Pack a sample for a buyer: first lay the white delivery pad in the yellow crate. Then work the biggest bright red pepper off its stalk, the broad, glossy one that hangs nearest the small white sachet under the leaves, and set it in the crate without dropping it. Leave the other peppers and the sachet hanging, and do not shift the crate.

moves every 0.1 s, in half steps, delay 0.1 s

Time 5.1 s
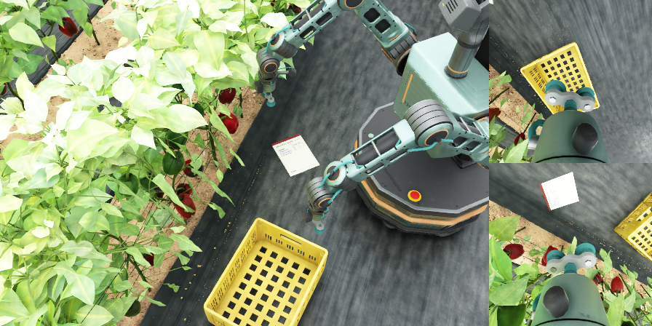C555 R505820540500600499538499408040e568718555 L540830418500600501538501407040e603731435

hold
R507514503500496500500
R516534507500490500500
R528556511500482500500
R540576514500476500500
R548586515500470500500
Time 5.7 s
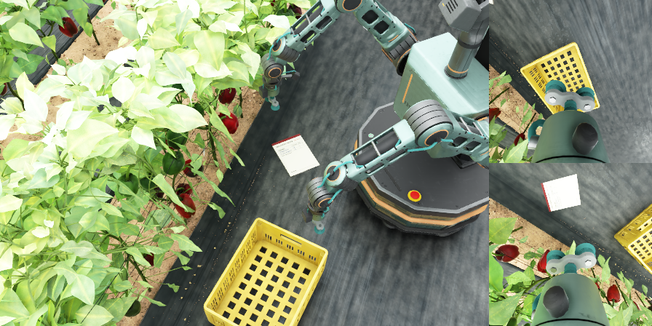C555 R510829542500600499547499412040e566720554 L540830418500600501538501407040e603731435

R551586514500468500500
R551584512500466500500
R551584514500466500500
R550584516500466500500
R548582515500464500500
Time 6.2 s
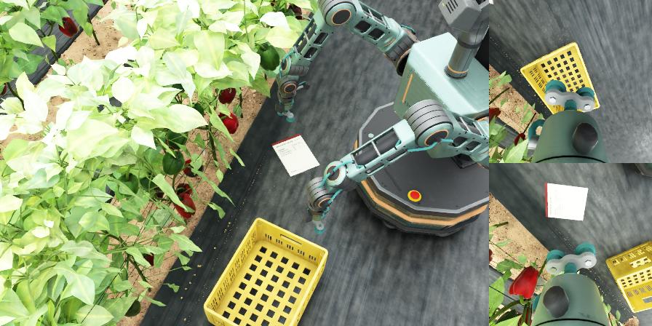C555 R524853546500600499572500431040e559728550 L540830418500600501538501407040e603731435

R542584519500464500500
R536586523500466500500
R530590527500466500500
R524590530502466501500
R516592532500466500500
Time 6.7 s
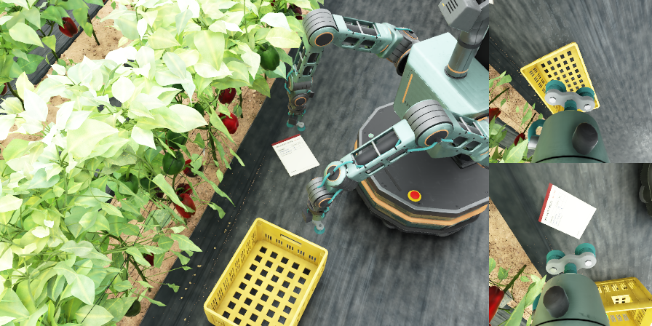C555 R534878553500600499591500459040e547746546 L540830418500600501538501407040e603731435

R512594532500468500500
R509588528500472500500
R507576519500478500500
R503560512500486500500
R501548507500492500500
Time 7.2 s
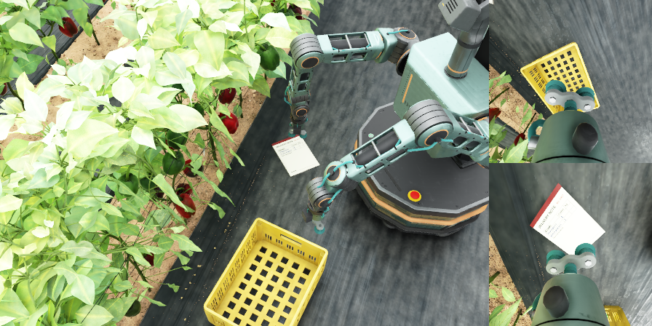C555 R536902560500600500599500484040e538770547 L540830418500600500538501407040e603731435

R501530503
hold
hold
R500500500
hold
R500504500 L500504500
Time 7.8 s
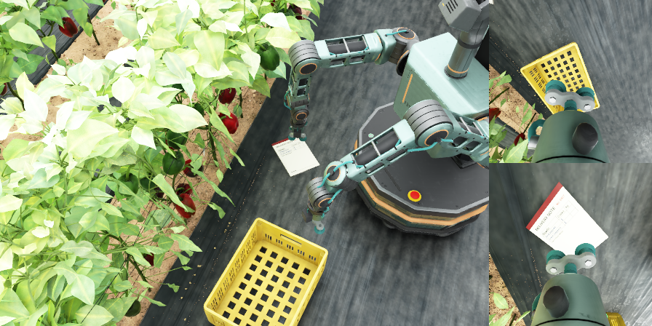C555 R536907560500600500599500486040e537777547 L540830418500600501538501407040e603731435

R500516500e502516496 L500516500e500516500
R500532500e502532496 L500532500e502532501
R501544498e501544498 L500544500e500544500
R501550498e500550500 L500550500e496548498
R500548500e500548500 L500550500e496546498
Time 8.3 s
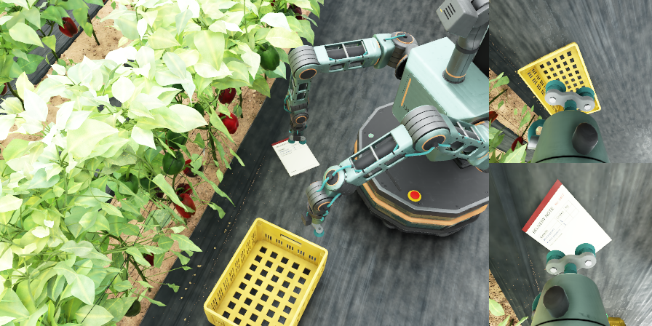C555 R536915560500600500599500486040e537787547 L540838418500600500538500407040e603740435

R499542502e500542500 L500542500e500540500
R500538500e500538500 L500538500e500538500
R500538500e500538500 L500538500e500538500
R500538500e500538500 L500538500e500538500
R500536500e500536500 L500534500e502536501
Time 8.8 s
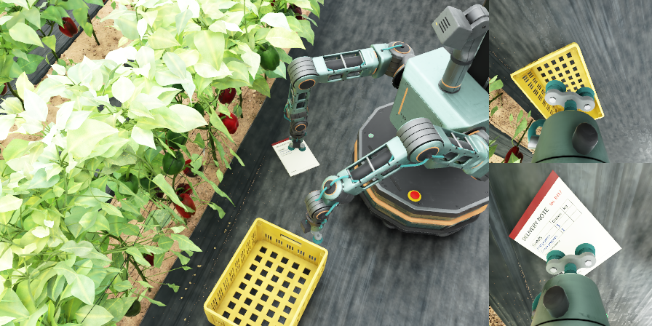C555 R536926560500600500599500486040e537796547 L540849418500600501538501407040e603749435

R500528500e502528501 L500528500e504534502
R500514500e502516501 L500516500e505524502
R500504500e501504498
hold
hold
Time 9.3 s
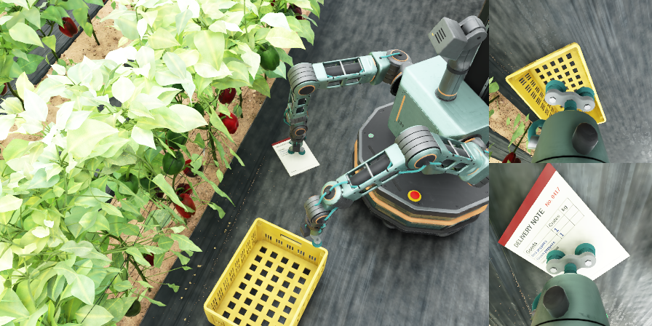C555 R536932560500600500599500486040e537802547 L540855418500600501538500407040e603756435

hold
R500500500500500500460
R500502500
R500508500
R500510500
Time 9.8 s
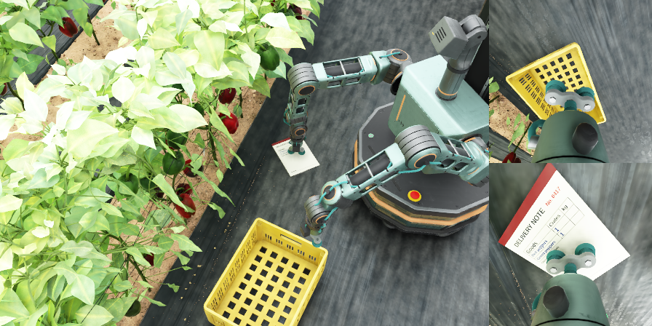C555 R536932560500600500599500486040e537803547 L540855418500600501538500407040e603756435

R500510500
R500510500
R500510500
R500510500
R500512500
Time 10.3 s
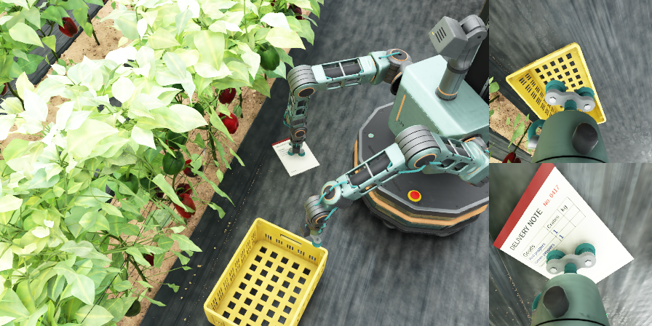C555 R536936560500600500599500486000e537806547 L540855418500600501538501407040e603756435

R500512500
R500510500
R500496500
hold
hold
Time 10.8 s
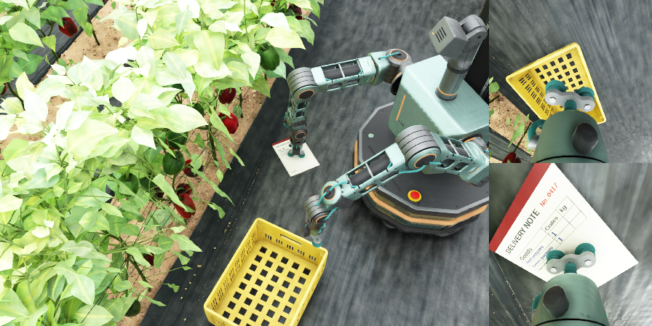C555 R536937560500600500599500486000e537807546 L540855418500600501538500407040e603756435

hold
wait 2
R501484498
R501468492
R506456476
R512448459
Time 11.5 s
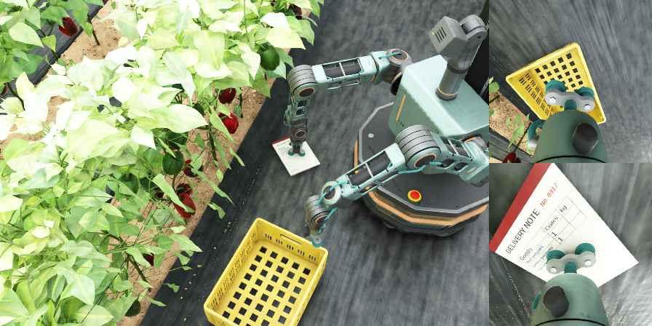C555 R537934559500600500599500486000e537804546 L540855418500600501538501407040e603756435

R519452438
R525462421
R526474413
R527482411
R528490409
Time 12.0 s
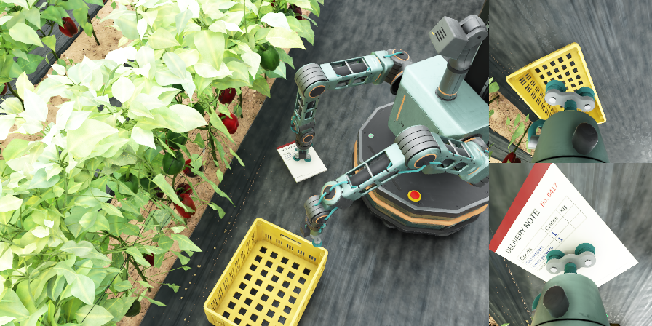C555 R543922539500600500599500486000e546791529 L540855418500600501538500407040e603756435

R528496409
R528502409e520502465
R528508409499498502500e507512484
R528514409e505520485
R526518409e503530484
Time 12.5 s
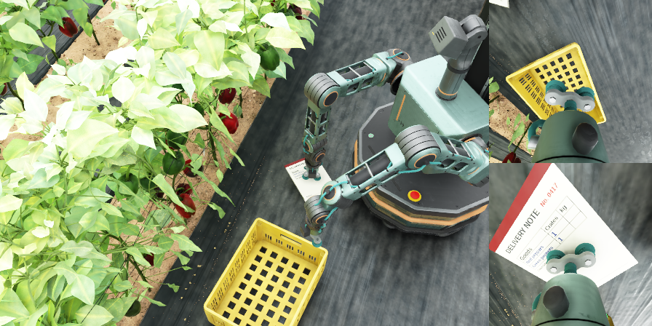C555 R551922516500600500599500486000e551791521 L540855418500600500538500407040e603756435

R527528411e501546483
R524536419e501554483
R518542440e504560482
R513544462e498556495
R508536482e494548504
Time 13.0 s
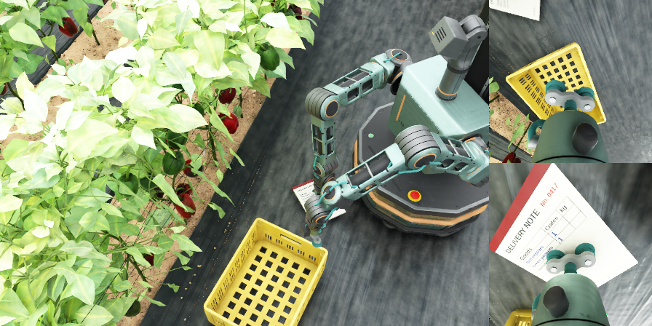C555 R557931494500600500599500486000e552804516 L540855418500600500538500407040e603756435

R503526493
R499514497
R498508499500500500530
R500502500
hold
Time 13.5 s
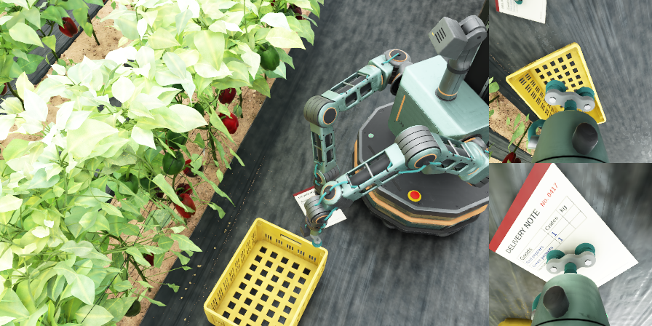C555 R558937491500600500599500486000e551812516 L540855418500600501538501407040e603756435

hold
hold
hold
hold
R498488505
R491476511
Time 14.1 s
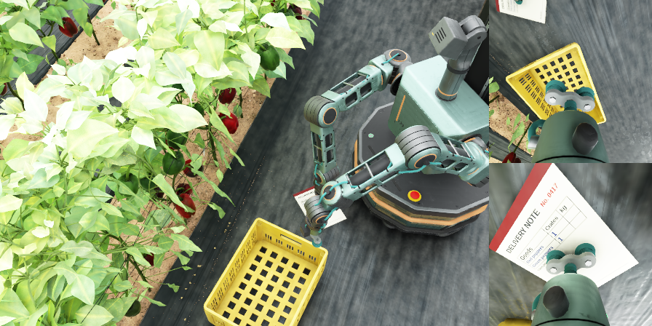C555 R558937491500600500599500486040e551811516 L540855418500600501538501407040e603756435

R476468529502500501500
R461466546505498504500
R448466562510492511500
R439468571518488519500
R438470575522488523500
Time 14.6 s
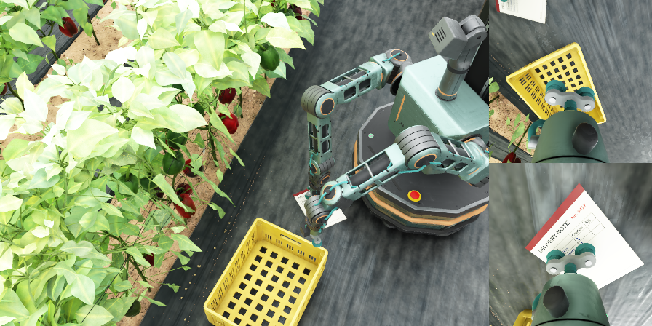C555 R548928503493600505599507491040e549800520 L540855418500600501538501407040e603756435

R437470572522486525500 L501502503
R438470569522486525500 L506516516500494500500
R442468566523486526500e503486499 L513534530500488500500
R444464560523486526500e497490507 L520552548500482500500
R448458556523486526500e502488501 L525564562500476500500
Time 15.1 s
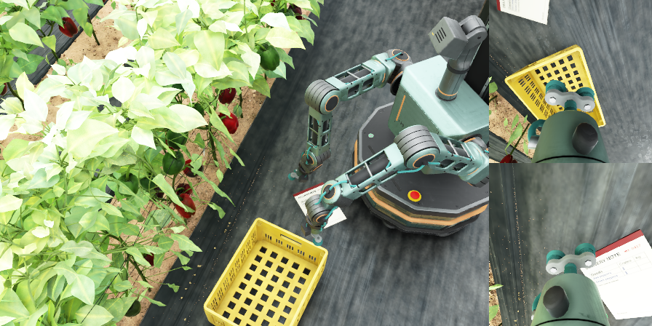C555 R533921521471593521596528505040e551795519 L542859422500600501542500409040e603757436

R451452550523486526500e500488504 L527568567500472500500
R453446545522486525500e505484498 L526566569500470500500
R457440537522486525500e511482490 L527566567500470500500
R459434532523486526500e505484498 L529566568499470502500
R460432530523486526500e505486498 L528568570499468502500
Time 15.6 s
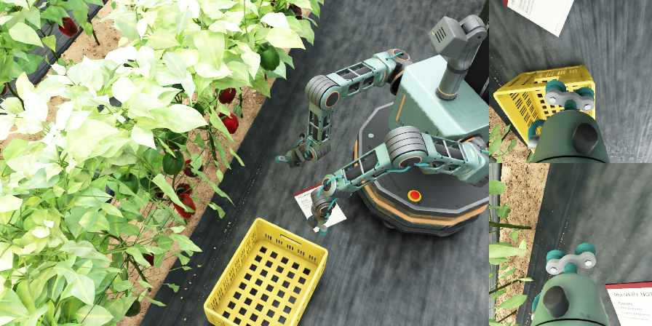C555 R518905535444576534583549528040e551790520 L549879442500600500566500425040e596764441

R458430529522486525500e504488502 L527568567500466500500
R455432532522486525500e500490504 L527568567500466500500
R452434533523486526500e503494497 L529568568500468500500
R447434535523486526500 L527568567502468501500e472560503
R441438537522486525500 L526570564502468501500e473568497
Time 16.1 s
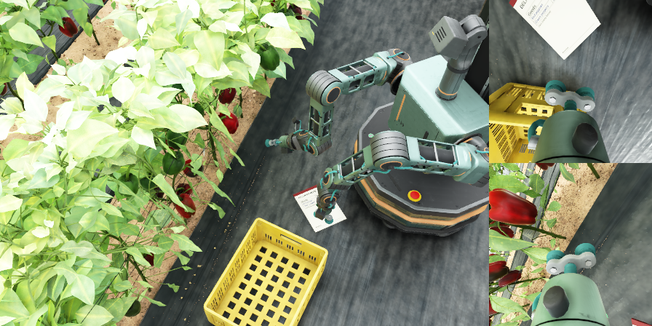C555 R507888543426554539567558547040e552787521 L556897459500600500585500447040e589775446

R432444539522486525500 L527572563500470500500e474576499
R426454541522486525500 L527574563500470500500e476584504
R431472537518490519500 L524576559500472500500e479590502
R438488529511492514500 L522576554499474502500e483592512
R453498521507494510500 L517570541499478502500e490586502
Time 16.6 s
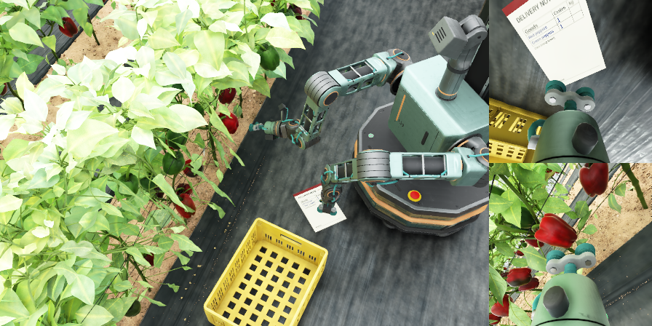C555 R488874554412529537547559566040e550790522 L563917476501600500597500474040e582797446

R469504515 L513560530500484500500e494574499
R486504507 L506544516500492500500
R497500503 L503530508
L502516501
L500504500
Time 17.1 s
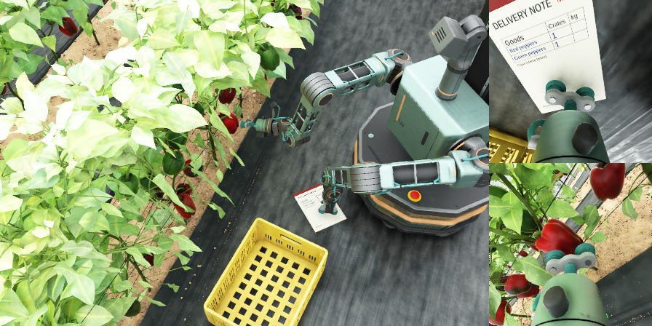C555 R481874557410524535543559569040e548793525 L565932484500600500599500487040e581814448

L500500500
hold
L501500498500500500460
L500504500
L500508500
L500510500
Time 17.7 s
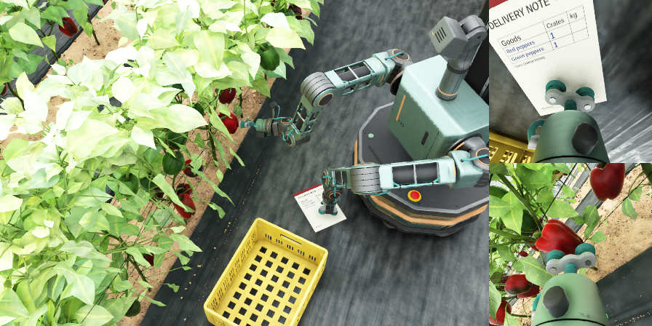C555 R481874557410524535543559569040e548793525 L565933484500600500599500486040e581815448

L500510500
L500510500
L500510500e501518492
L500510500e503522484
L500510500e502518490
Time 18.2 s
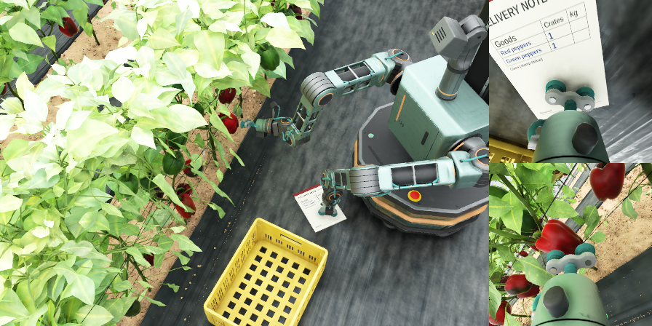C555 R481874557410524535543559568040e548793525 L565936484500600500599500486000e581818448

L500510500e502514496
L500496500e500496500
Le499492502
hold
hold
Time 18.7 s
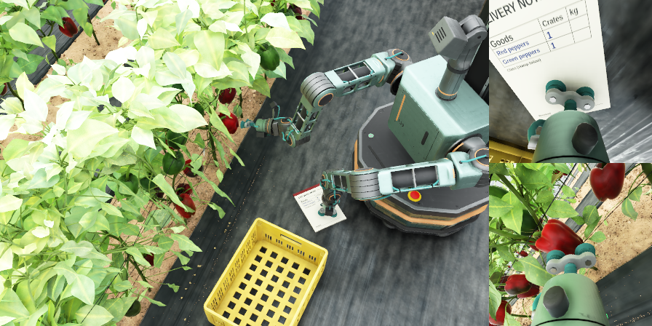C555 R481874557410524535543559568040e548793525 L565937484500600500599500486000e581820447

hold
hold
L499484497
L497466497500498500500
L494444493500494500500
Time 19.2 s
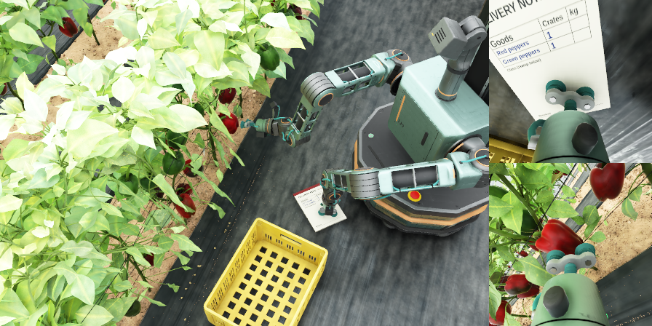C555 R481874557410524535543559569040e548793525 L565934483500600499599500487000e581819446

L491426485502490501500
L486414474502486501500
L482410468500484500500
L477410463500484500500
L473414457500484500500
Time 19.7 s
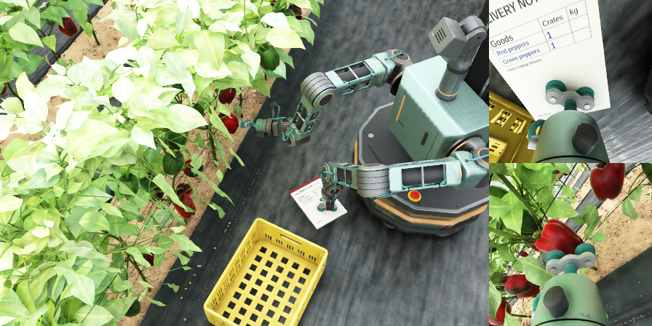C555 R481874557410524535543559569040e548793525 L562913477500600500600500498000e583802438

L471418452501482498500
L469420447501482498500
L465430438500482500500
L461442432499480502500
L456460423500480500500
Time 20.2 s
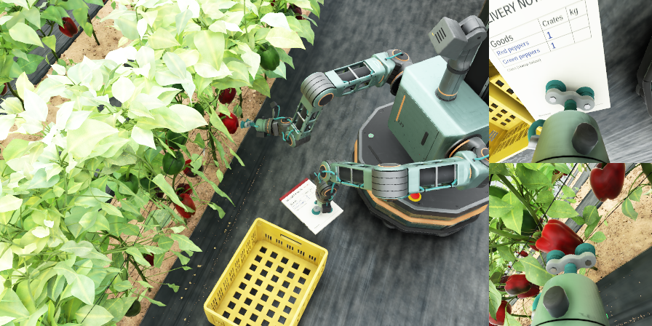C555 R481874557410524535543559569040e548793525 L552890460500600500598500517000e591784425

L452474417500482500500
L451484414499482502500
L451490414499482502500
L449494413500482500500
L449496413500482500500
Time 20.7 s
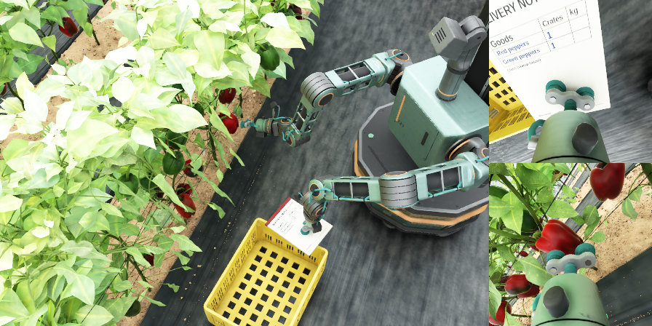C555 R481874557410524535543559569040e548793525 L539886436501600500594499535000e593785418

L452496412499484502500
L453494415499486502500
L458494428499488502500
L465494440499490502500
L476494456499492502500
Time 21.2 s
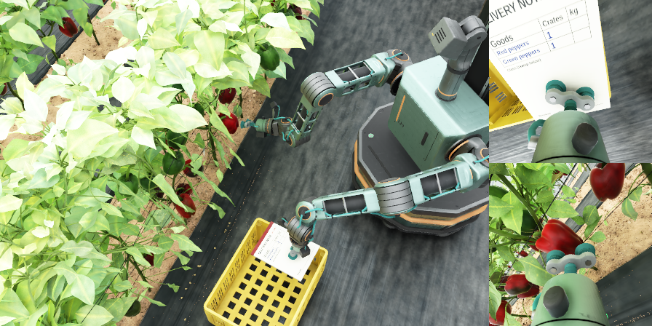C555 R481874557410524535543559568040e548793525 L528885416501600501589499546000e592791417

L484494473
L491494487497498501500
hold
hold
hold
L500524500
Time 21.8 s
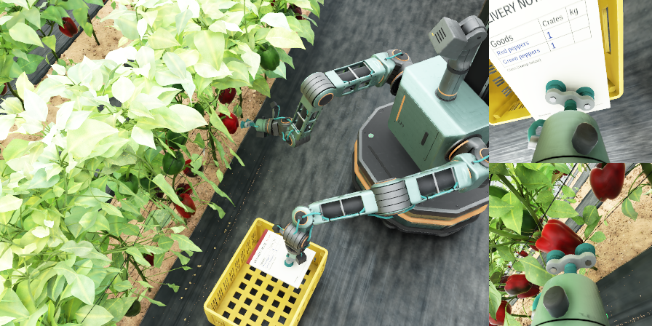C555 R481874557410524535543559568040e548793525 L525884411500600499587500549000e590794419

L497550501502502501500
L499576502
L499588502
L499598502
L500598500
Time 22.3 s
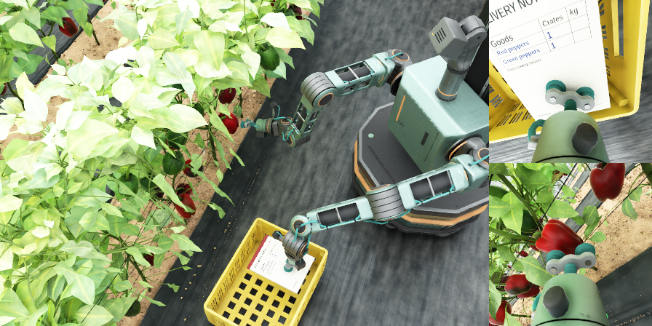C555 R481874557410524535543559569040e548793525 L524899411501600500588499548000e588805420

L501598498
L500596500
L499584502
L497568501
L498548499
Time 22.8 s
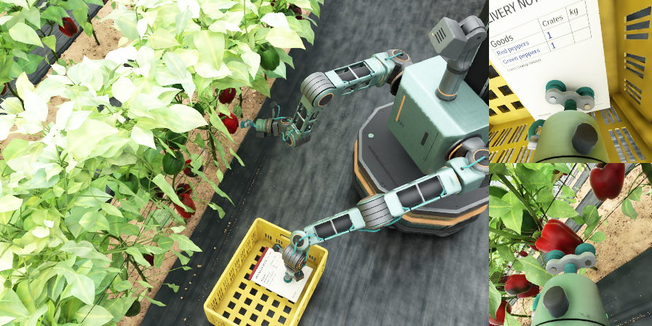C555 R481874557410524535543559569040e548793525 L524926411501600501588499548000e587830427

L500532500
L500518500499500502500
L499512502499500502530
hold
hold
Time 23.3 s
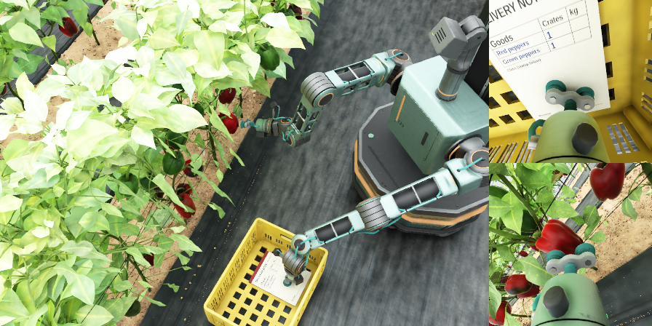C555 R481874557410524535543559568040e548793525 L524934411500600500588500548000e588841431

L500502500
hold
hold
R496502505500500500460 L498488499
R491504509 L497474501
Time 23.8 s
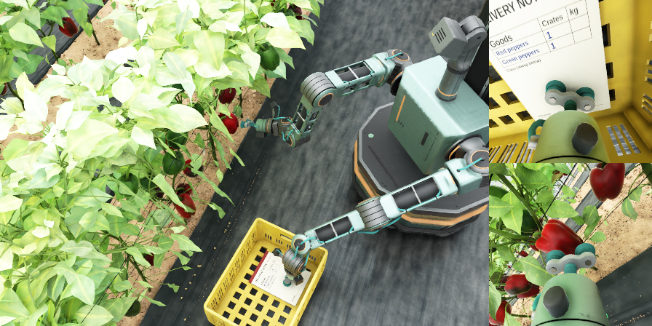C555 R481874557410524535543559569040e548793525 L524934411500600500588500548040e588841431

R489506510 L495452502
R487506509 L492434503
R485506509 L491420505
R486506507 L493414506
R489504506 L494412504
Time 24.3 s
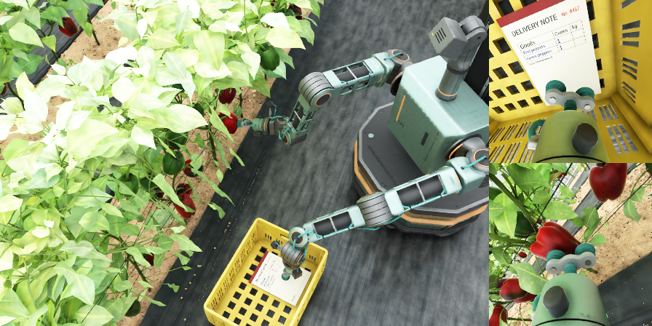C555 R477876560410524536543559568000e546795527 L522918412499600500588501548040e586825426

R489502506 L496410505
R489502504 L497410507
R491500500 L496414505
R494500499 L496428505
L498448505
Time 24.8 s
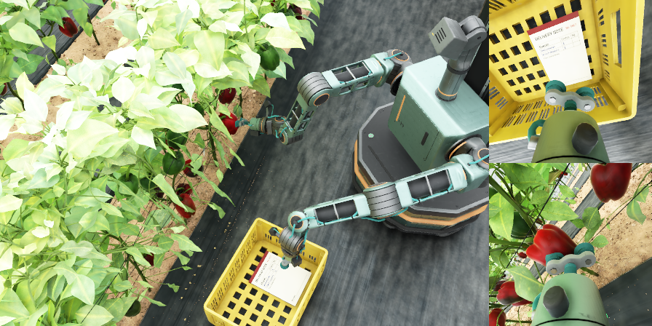C555 R474877561409523535542559569000e545796528 L521893414499600500588501548040e587804422

L499472502
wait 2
L500500500
hold
R493496497
R485494495
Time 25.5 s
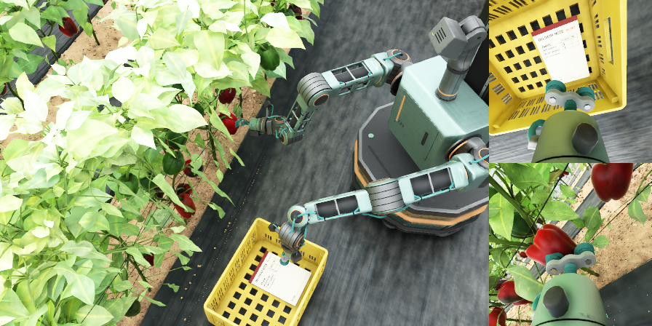C555 R474877561409522534541560569000e545797528 L521888414500600500588500548040e588799423

R479494493
R473492492
R483494499
hold
R506498501 L500500500
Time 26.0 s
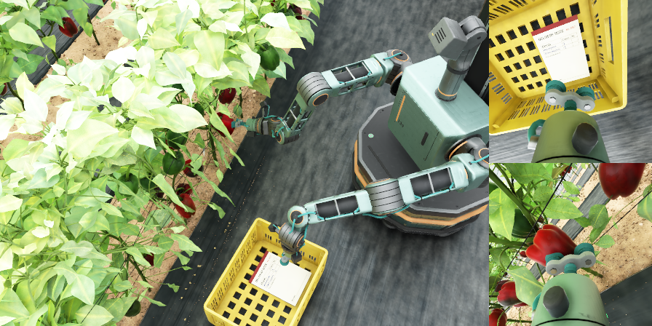C555 R470876560409523534540559570000e545796528 L521888414500600500588500548040e588799423

R518500504
R527502508 L499500502
R528504506 L500500500
R523502504
hold
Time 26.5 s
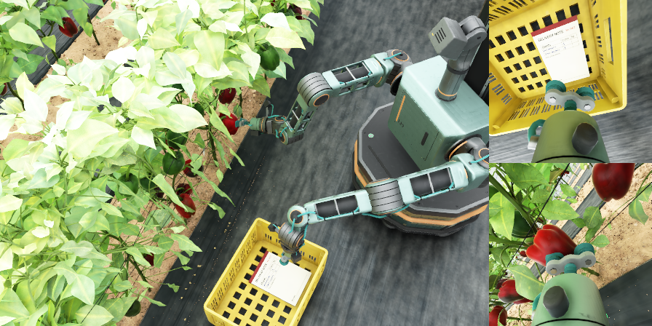C555 R475877561409523533540559570000e545797528 L521888414500600500588500548040e587799423

L500498500
hold
hold
R519508502496502494500
R539516502494498489500
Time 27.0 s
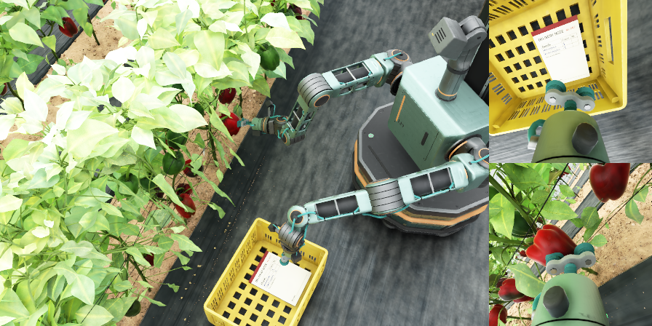C555 R477877561409523533540560570000e546797527 L521888414500600500588500548040e588799423

R553524504490494482500
R561532506488490479500e496478518
R568538505484488477500e493474521 L501490503505498498500
R573540503481486474500e495472522 L500482504512496499500
R576538497479486473500e497470521 L499478506519492497500
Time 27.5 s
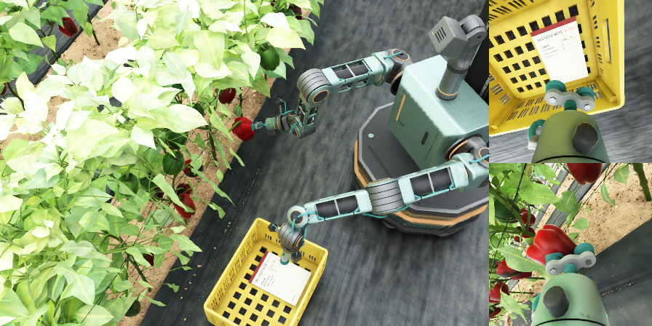C555 R495887562410542515540562568000e544793531 L521886414500600504587498549040e588798422

R577534489478486475500e499472522 L500478509523490497500
R576528477478488477500 L500480509524490496500
R573522465476488476500 L500480509524490496500
R563518443474488480500 L501484513526488496500
R550512424473488483500e529496445 L500484511526488496500
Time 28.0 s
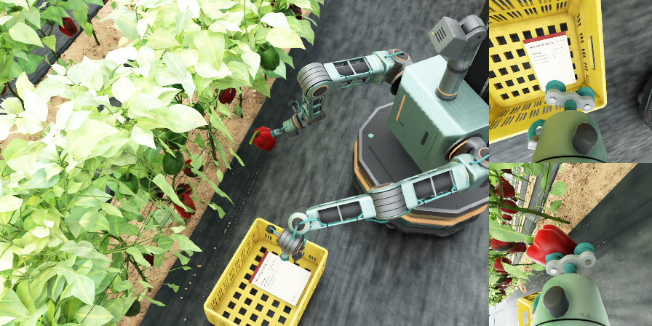C555 R513894556418557492541568561000e545789532 L521881417502597524582484555040e589800419

R534510410473486486500e521496463 L501484513526490496500
R517506400474484488500e514494478 L501484513526490496500
R504502394477484492500e504494495 L501486513526488496500
R498500394479482493500e504492495 L501488513526490496500
R496496397479482493500e500492504 L501486513526490496500
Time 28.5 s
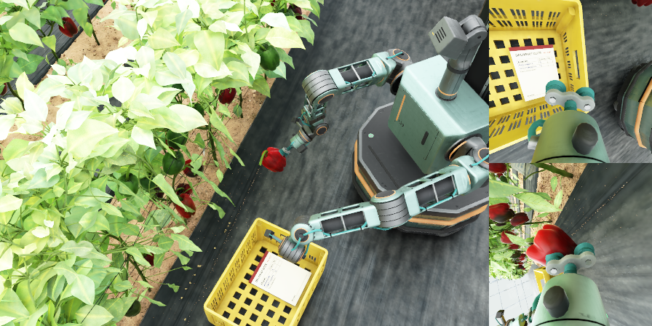C555 R519896527426556463537580548000e549790524 L521877421501587550575466557040e591804413

R499494396479482493500e499494506 L501488513526488496500
R501490397478482495500e494494513 L501484513526490496500
R502486398478480495500e495498506 L501486513526490496500
R506482400476480494500 L500486515526490496500
R513480398476480494500e502506495 L500486515526488496500
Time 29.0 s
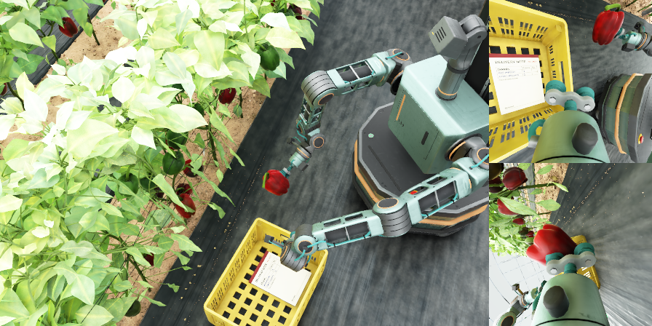C555 R519893501434548442532588536000e548791525 L521873424499574567568452554040e593807410

R519476399475480493500e494506508 L502486516526488496500
R520470402475480493500e501506498 L502482516523490497500
R523466405475480493500e509506484 L501484513521492496500
R529468408473482492500e508508482 L500488511519492497500
R527468420475484491500e506506487 L500490509513494499500
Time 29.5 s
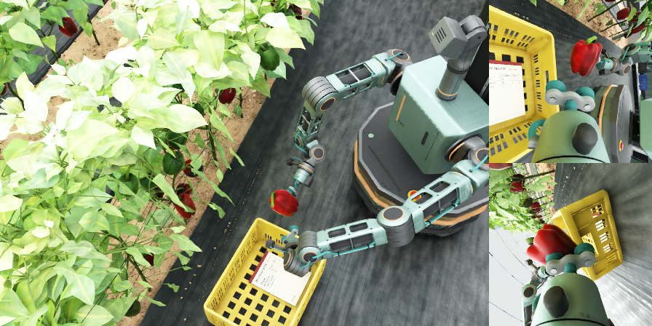C555 R525886474448532421530594518000e549795522 L521869428494557582562438548040e596812405

R525470435479486493500e497504501 L502492505509496500500
R522478451485488493500e488504517
R518482466492490494500e492496514
R509488484e500492504 L499498502
R504496495502498496500e502488501
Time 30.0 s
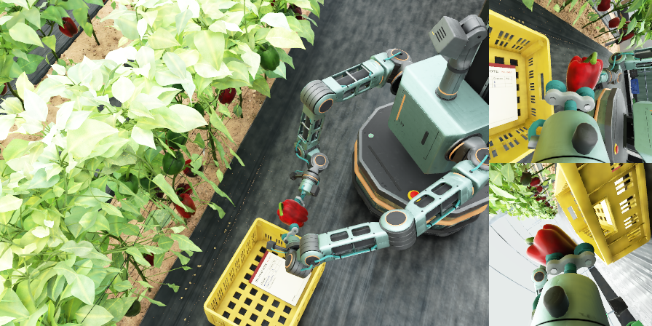C555 R530879460456519412532594504000e548800522 L521868429491553585560435547040e597814403

Re502486501
hold
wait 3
R503500503
hold
hold
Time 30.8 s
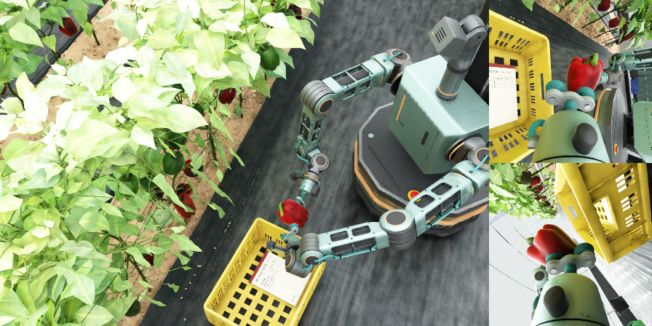C555 R530879460456518412533594503000e548800522 L521867429491553584560435547040e597814403

hold
L501506513497500497460
L499512526494500495500
L499514532494498495500
L499514530495498498500
L500512524496500498500
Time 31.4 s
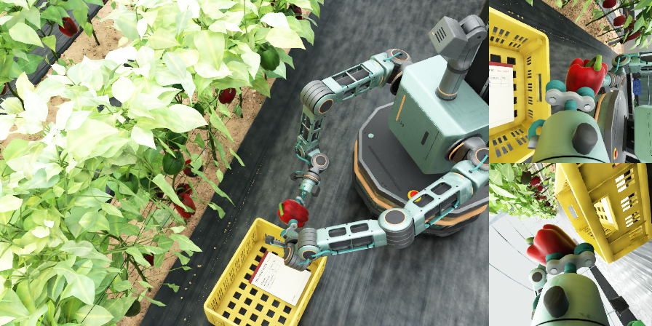C555 R530879460456518412533594503000e548800522 L521870435493556582558435550000e596814404

L499510517
L499508513
L500504509
L500502504
hold
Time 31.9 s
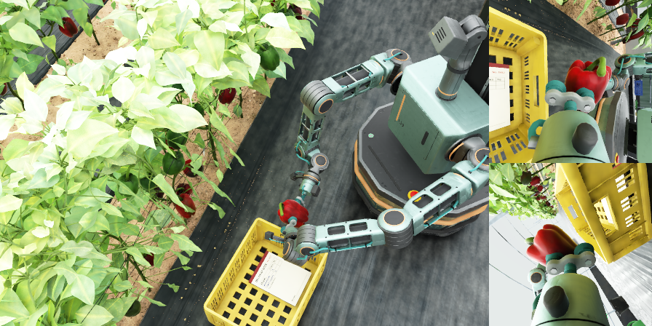C555 R530879460456518412533594503000e548800522 L521872439493557582558435550000e596815404

hold
hold
R501500503505498498530
hold
hold
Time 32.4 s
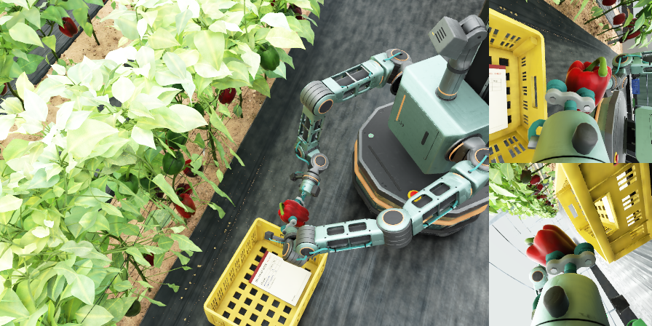C555 R530879459457517412533594502000e548801522 L521873439494555583558434548000e596816405

hold
hold
hold
hold
hold
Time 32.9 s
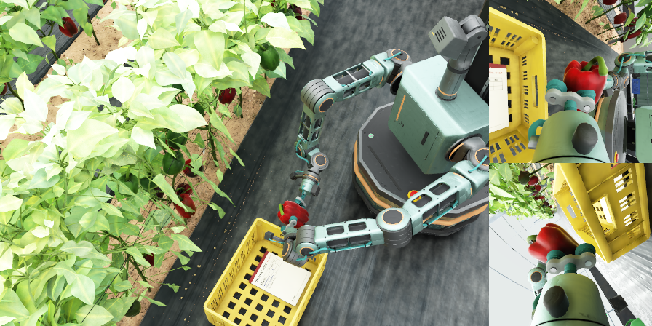C555 R530879460457520412534594505040e548799522 L521873439494556583558434548000e595816405

hold
R503498503
R504498511502500501500 L497498497
R510496526508504501500 L494494484496494500500
R515494544517510501500 L489492471494488499500
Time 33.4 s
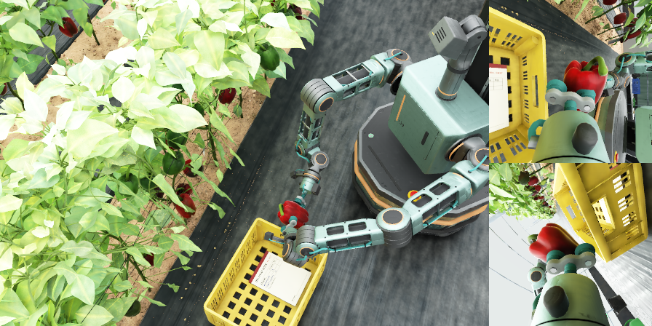C555 R531879462457521412533594506040e548798522 L521872438494556583558434548000e595816405

R514496561523514504500 L484496458491480496500
R511500573527516503500 L478504451488472492500
R506502569527516503500 L475514449486468492500
R502502558523514504500 L472522450487466490500
R499504546519510502500 L473532457487464490500
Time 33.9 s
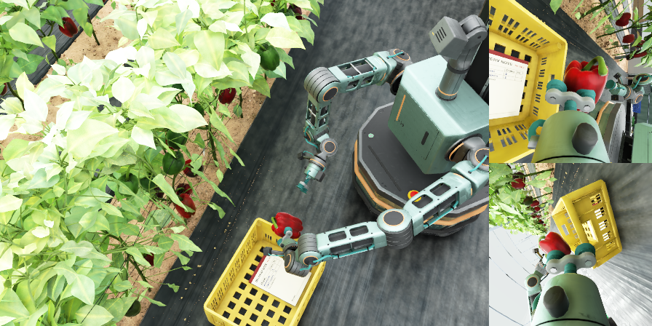C555 R534878479445538426532592522040e550787524 L516874426481561577542434562000e596816405

R499504532513506501500 L474540466485464489500
R501502518506504501500 L476542471486464487500
L479546478486464487500
L481548483485464489500
L483550488486464487500
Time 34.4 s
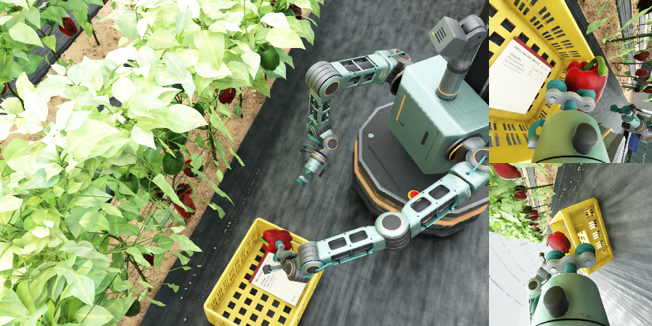C555 R534879485441543431533590528040e551781525 L510885418466569564512436576000e596823406

L485550495488464488500
L487550499488466488500
L491552500486466487500
L494554504486466487500
L497556503486464487500
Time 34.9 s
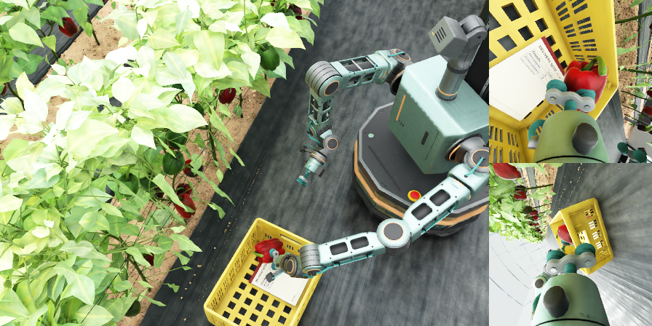C555 R534879485441543431533590528040e551781525 L506901417455578544477443579000e599833405

L497556501489466486500
L499552502491470487500
L501548503490472489500
L499542502489478491500
L500534500491484491500
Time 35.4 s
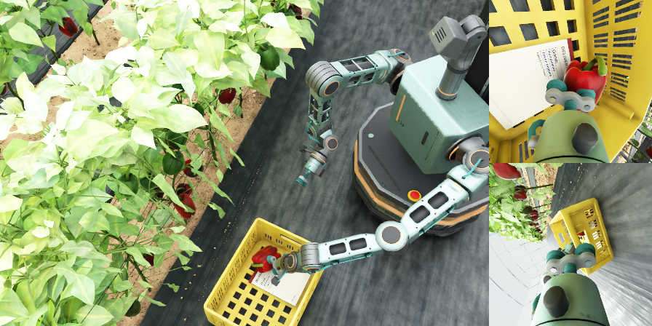C555 R534879485441543431533590528040e551781525 L506915418453584528453450573000e599840407

L502524501493488492500
L501518503
L502514501496496494500
L503512499
L502510501
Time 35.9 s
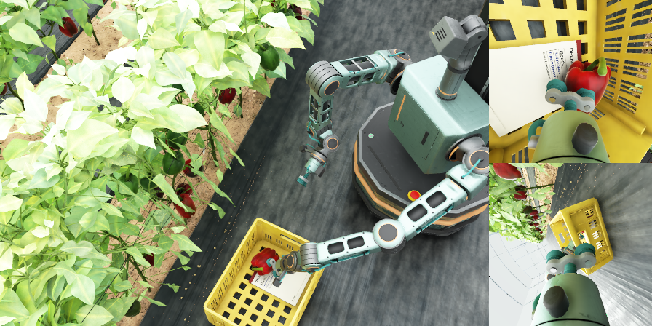C555 R534879485441543431533590528040e551781525 L506920417453585523447451570000e598843411

hold
hold
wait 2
R498500499
hold
hold
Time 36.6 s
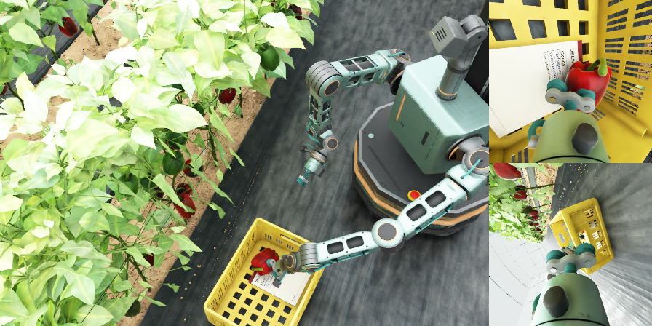C555 R534879484441543431533590528040e551781525 L505920417453585523447452570000e598843412

hold
L504508502496500494530
hold
L503506503
hold
hold
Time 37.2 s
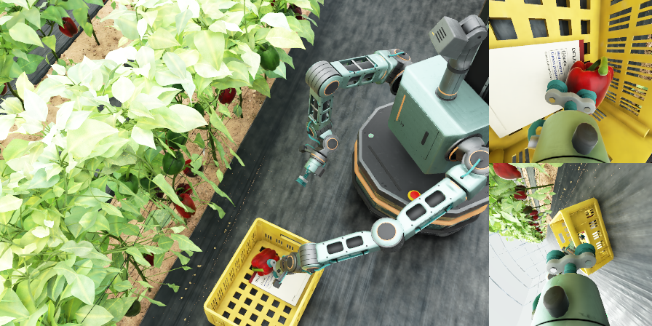C555 R534879484441543431533590528040e551781525 L506921417454586523447452570040e597843413

hold
L503496499
L506488496
L509472495
L511454494
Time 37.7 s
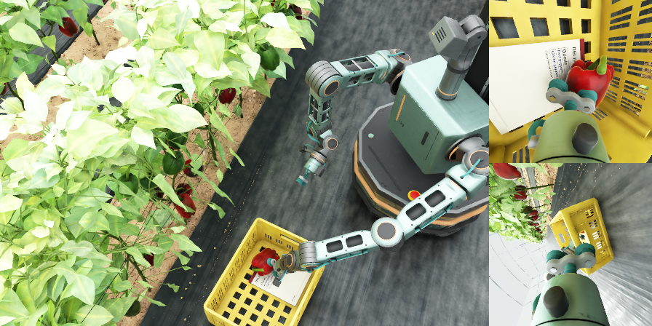C555 R534879484441543431533590528040e551781525 L506920417455587522446454570040e598842411

L509436495e516478459
L503422499
L497414501
R500500500 L497412501
L497418501
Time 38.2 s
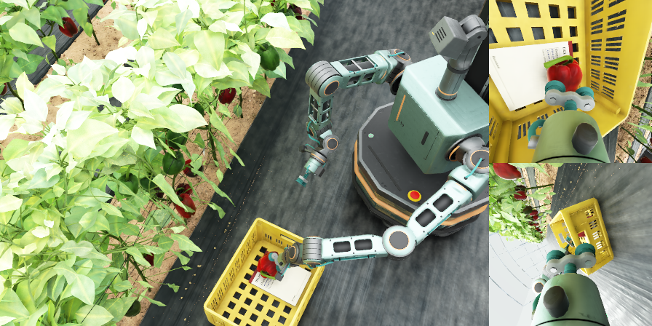C555 R534879484441543431533590528040e551781525 L508902417455587522446454571040e602835401

L497428501
L497444501
L497458501
L497474501
L500490500
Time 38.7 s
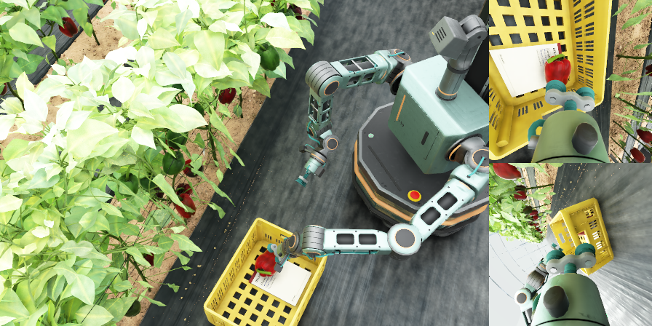C555 R534879484441543431533590528040e551781525 L507884417455587522446454571040e602825398

L500498500
hold
hold
hold
hold
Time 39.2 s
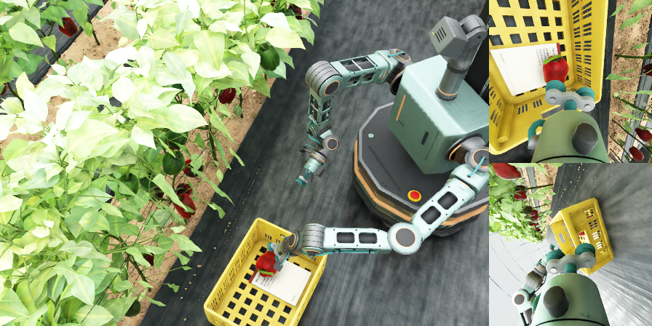C555 R534879484441543431533590528040e551781525 L507882417455587522446454571040e602825398

hold
hold
hold
hold
hold
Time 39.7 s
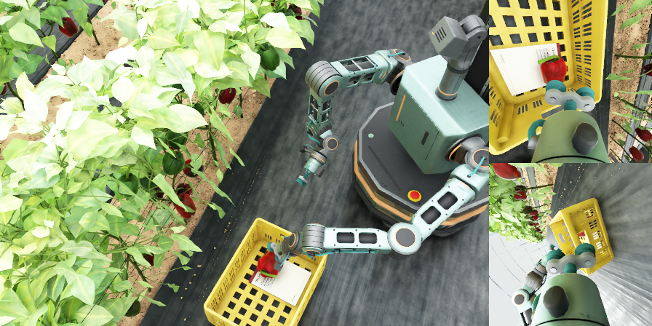C555 R534879484441543431533590528040e551781525 L507882417455587522446454571040e602825398

hold
hold
hold
hold
hold
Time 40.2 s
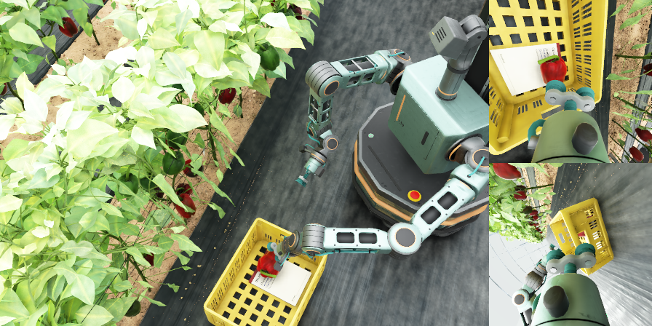C555 R534879484441543431533590528040e551781525 L507882417455587522446454571040e602825398

done
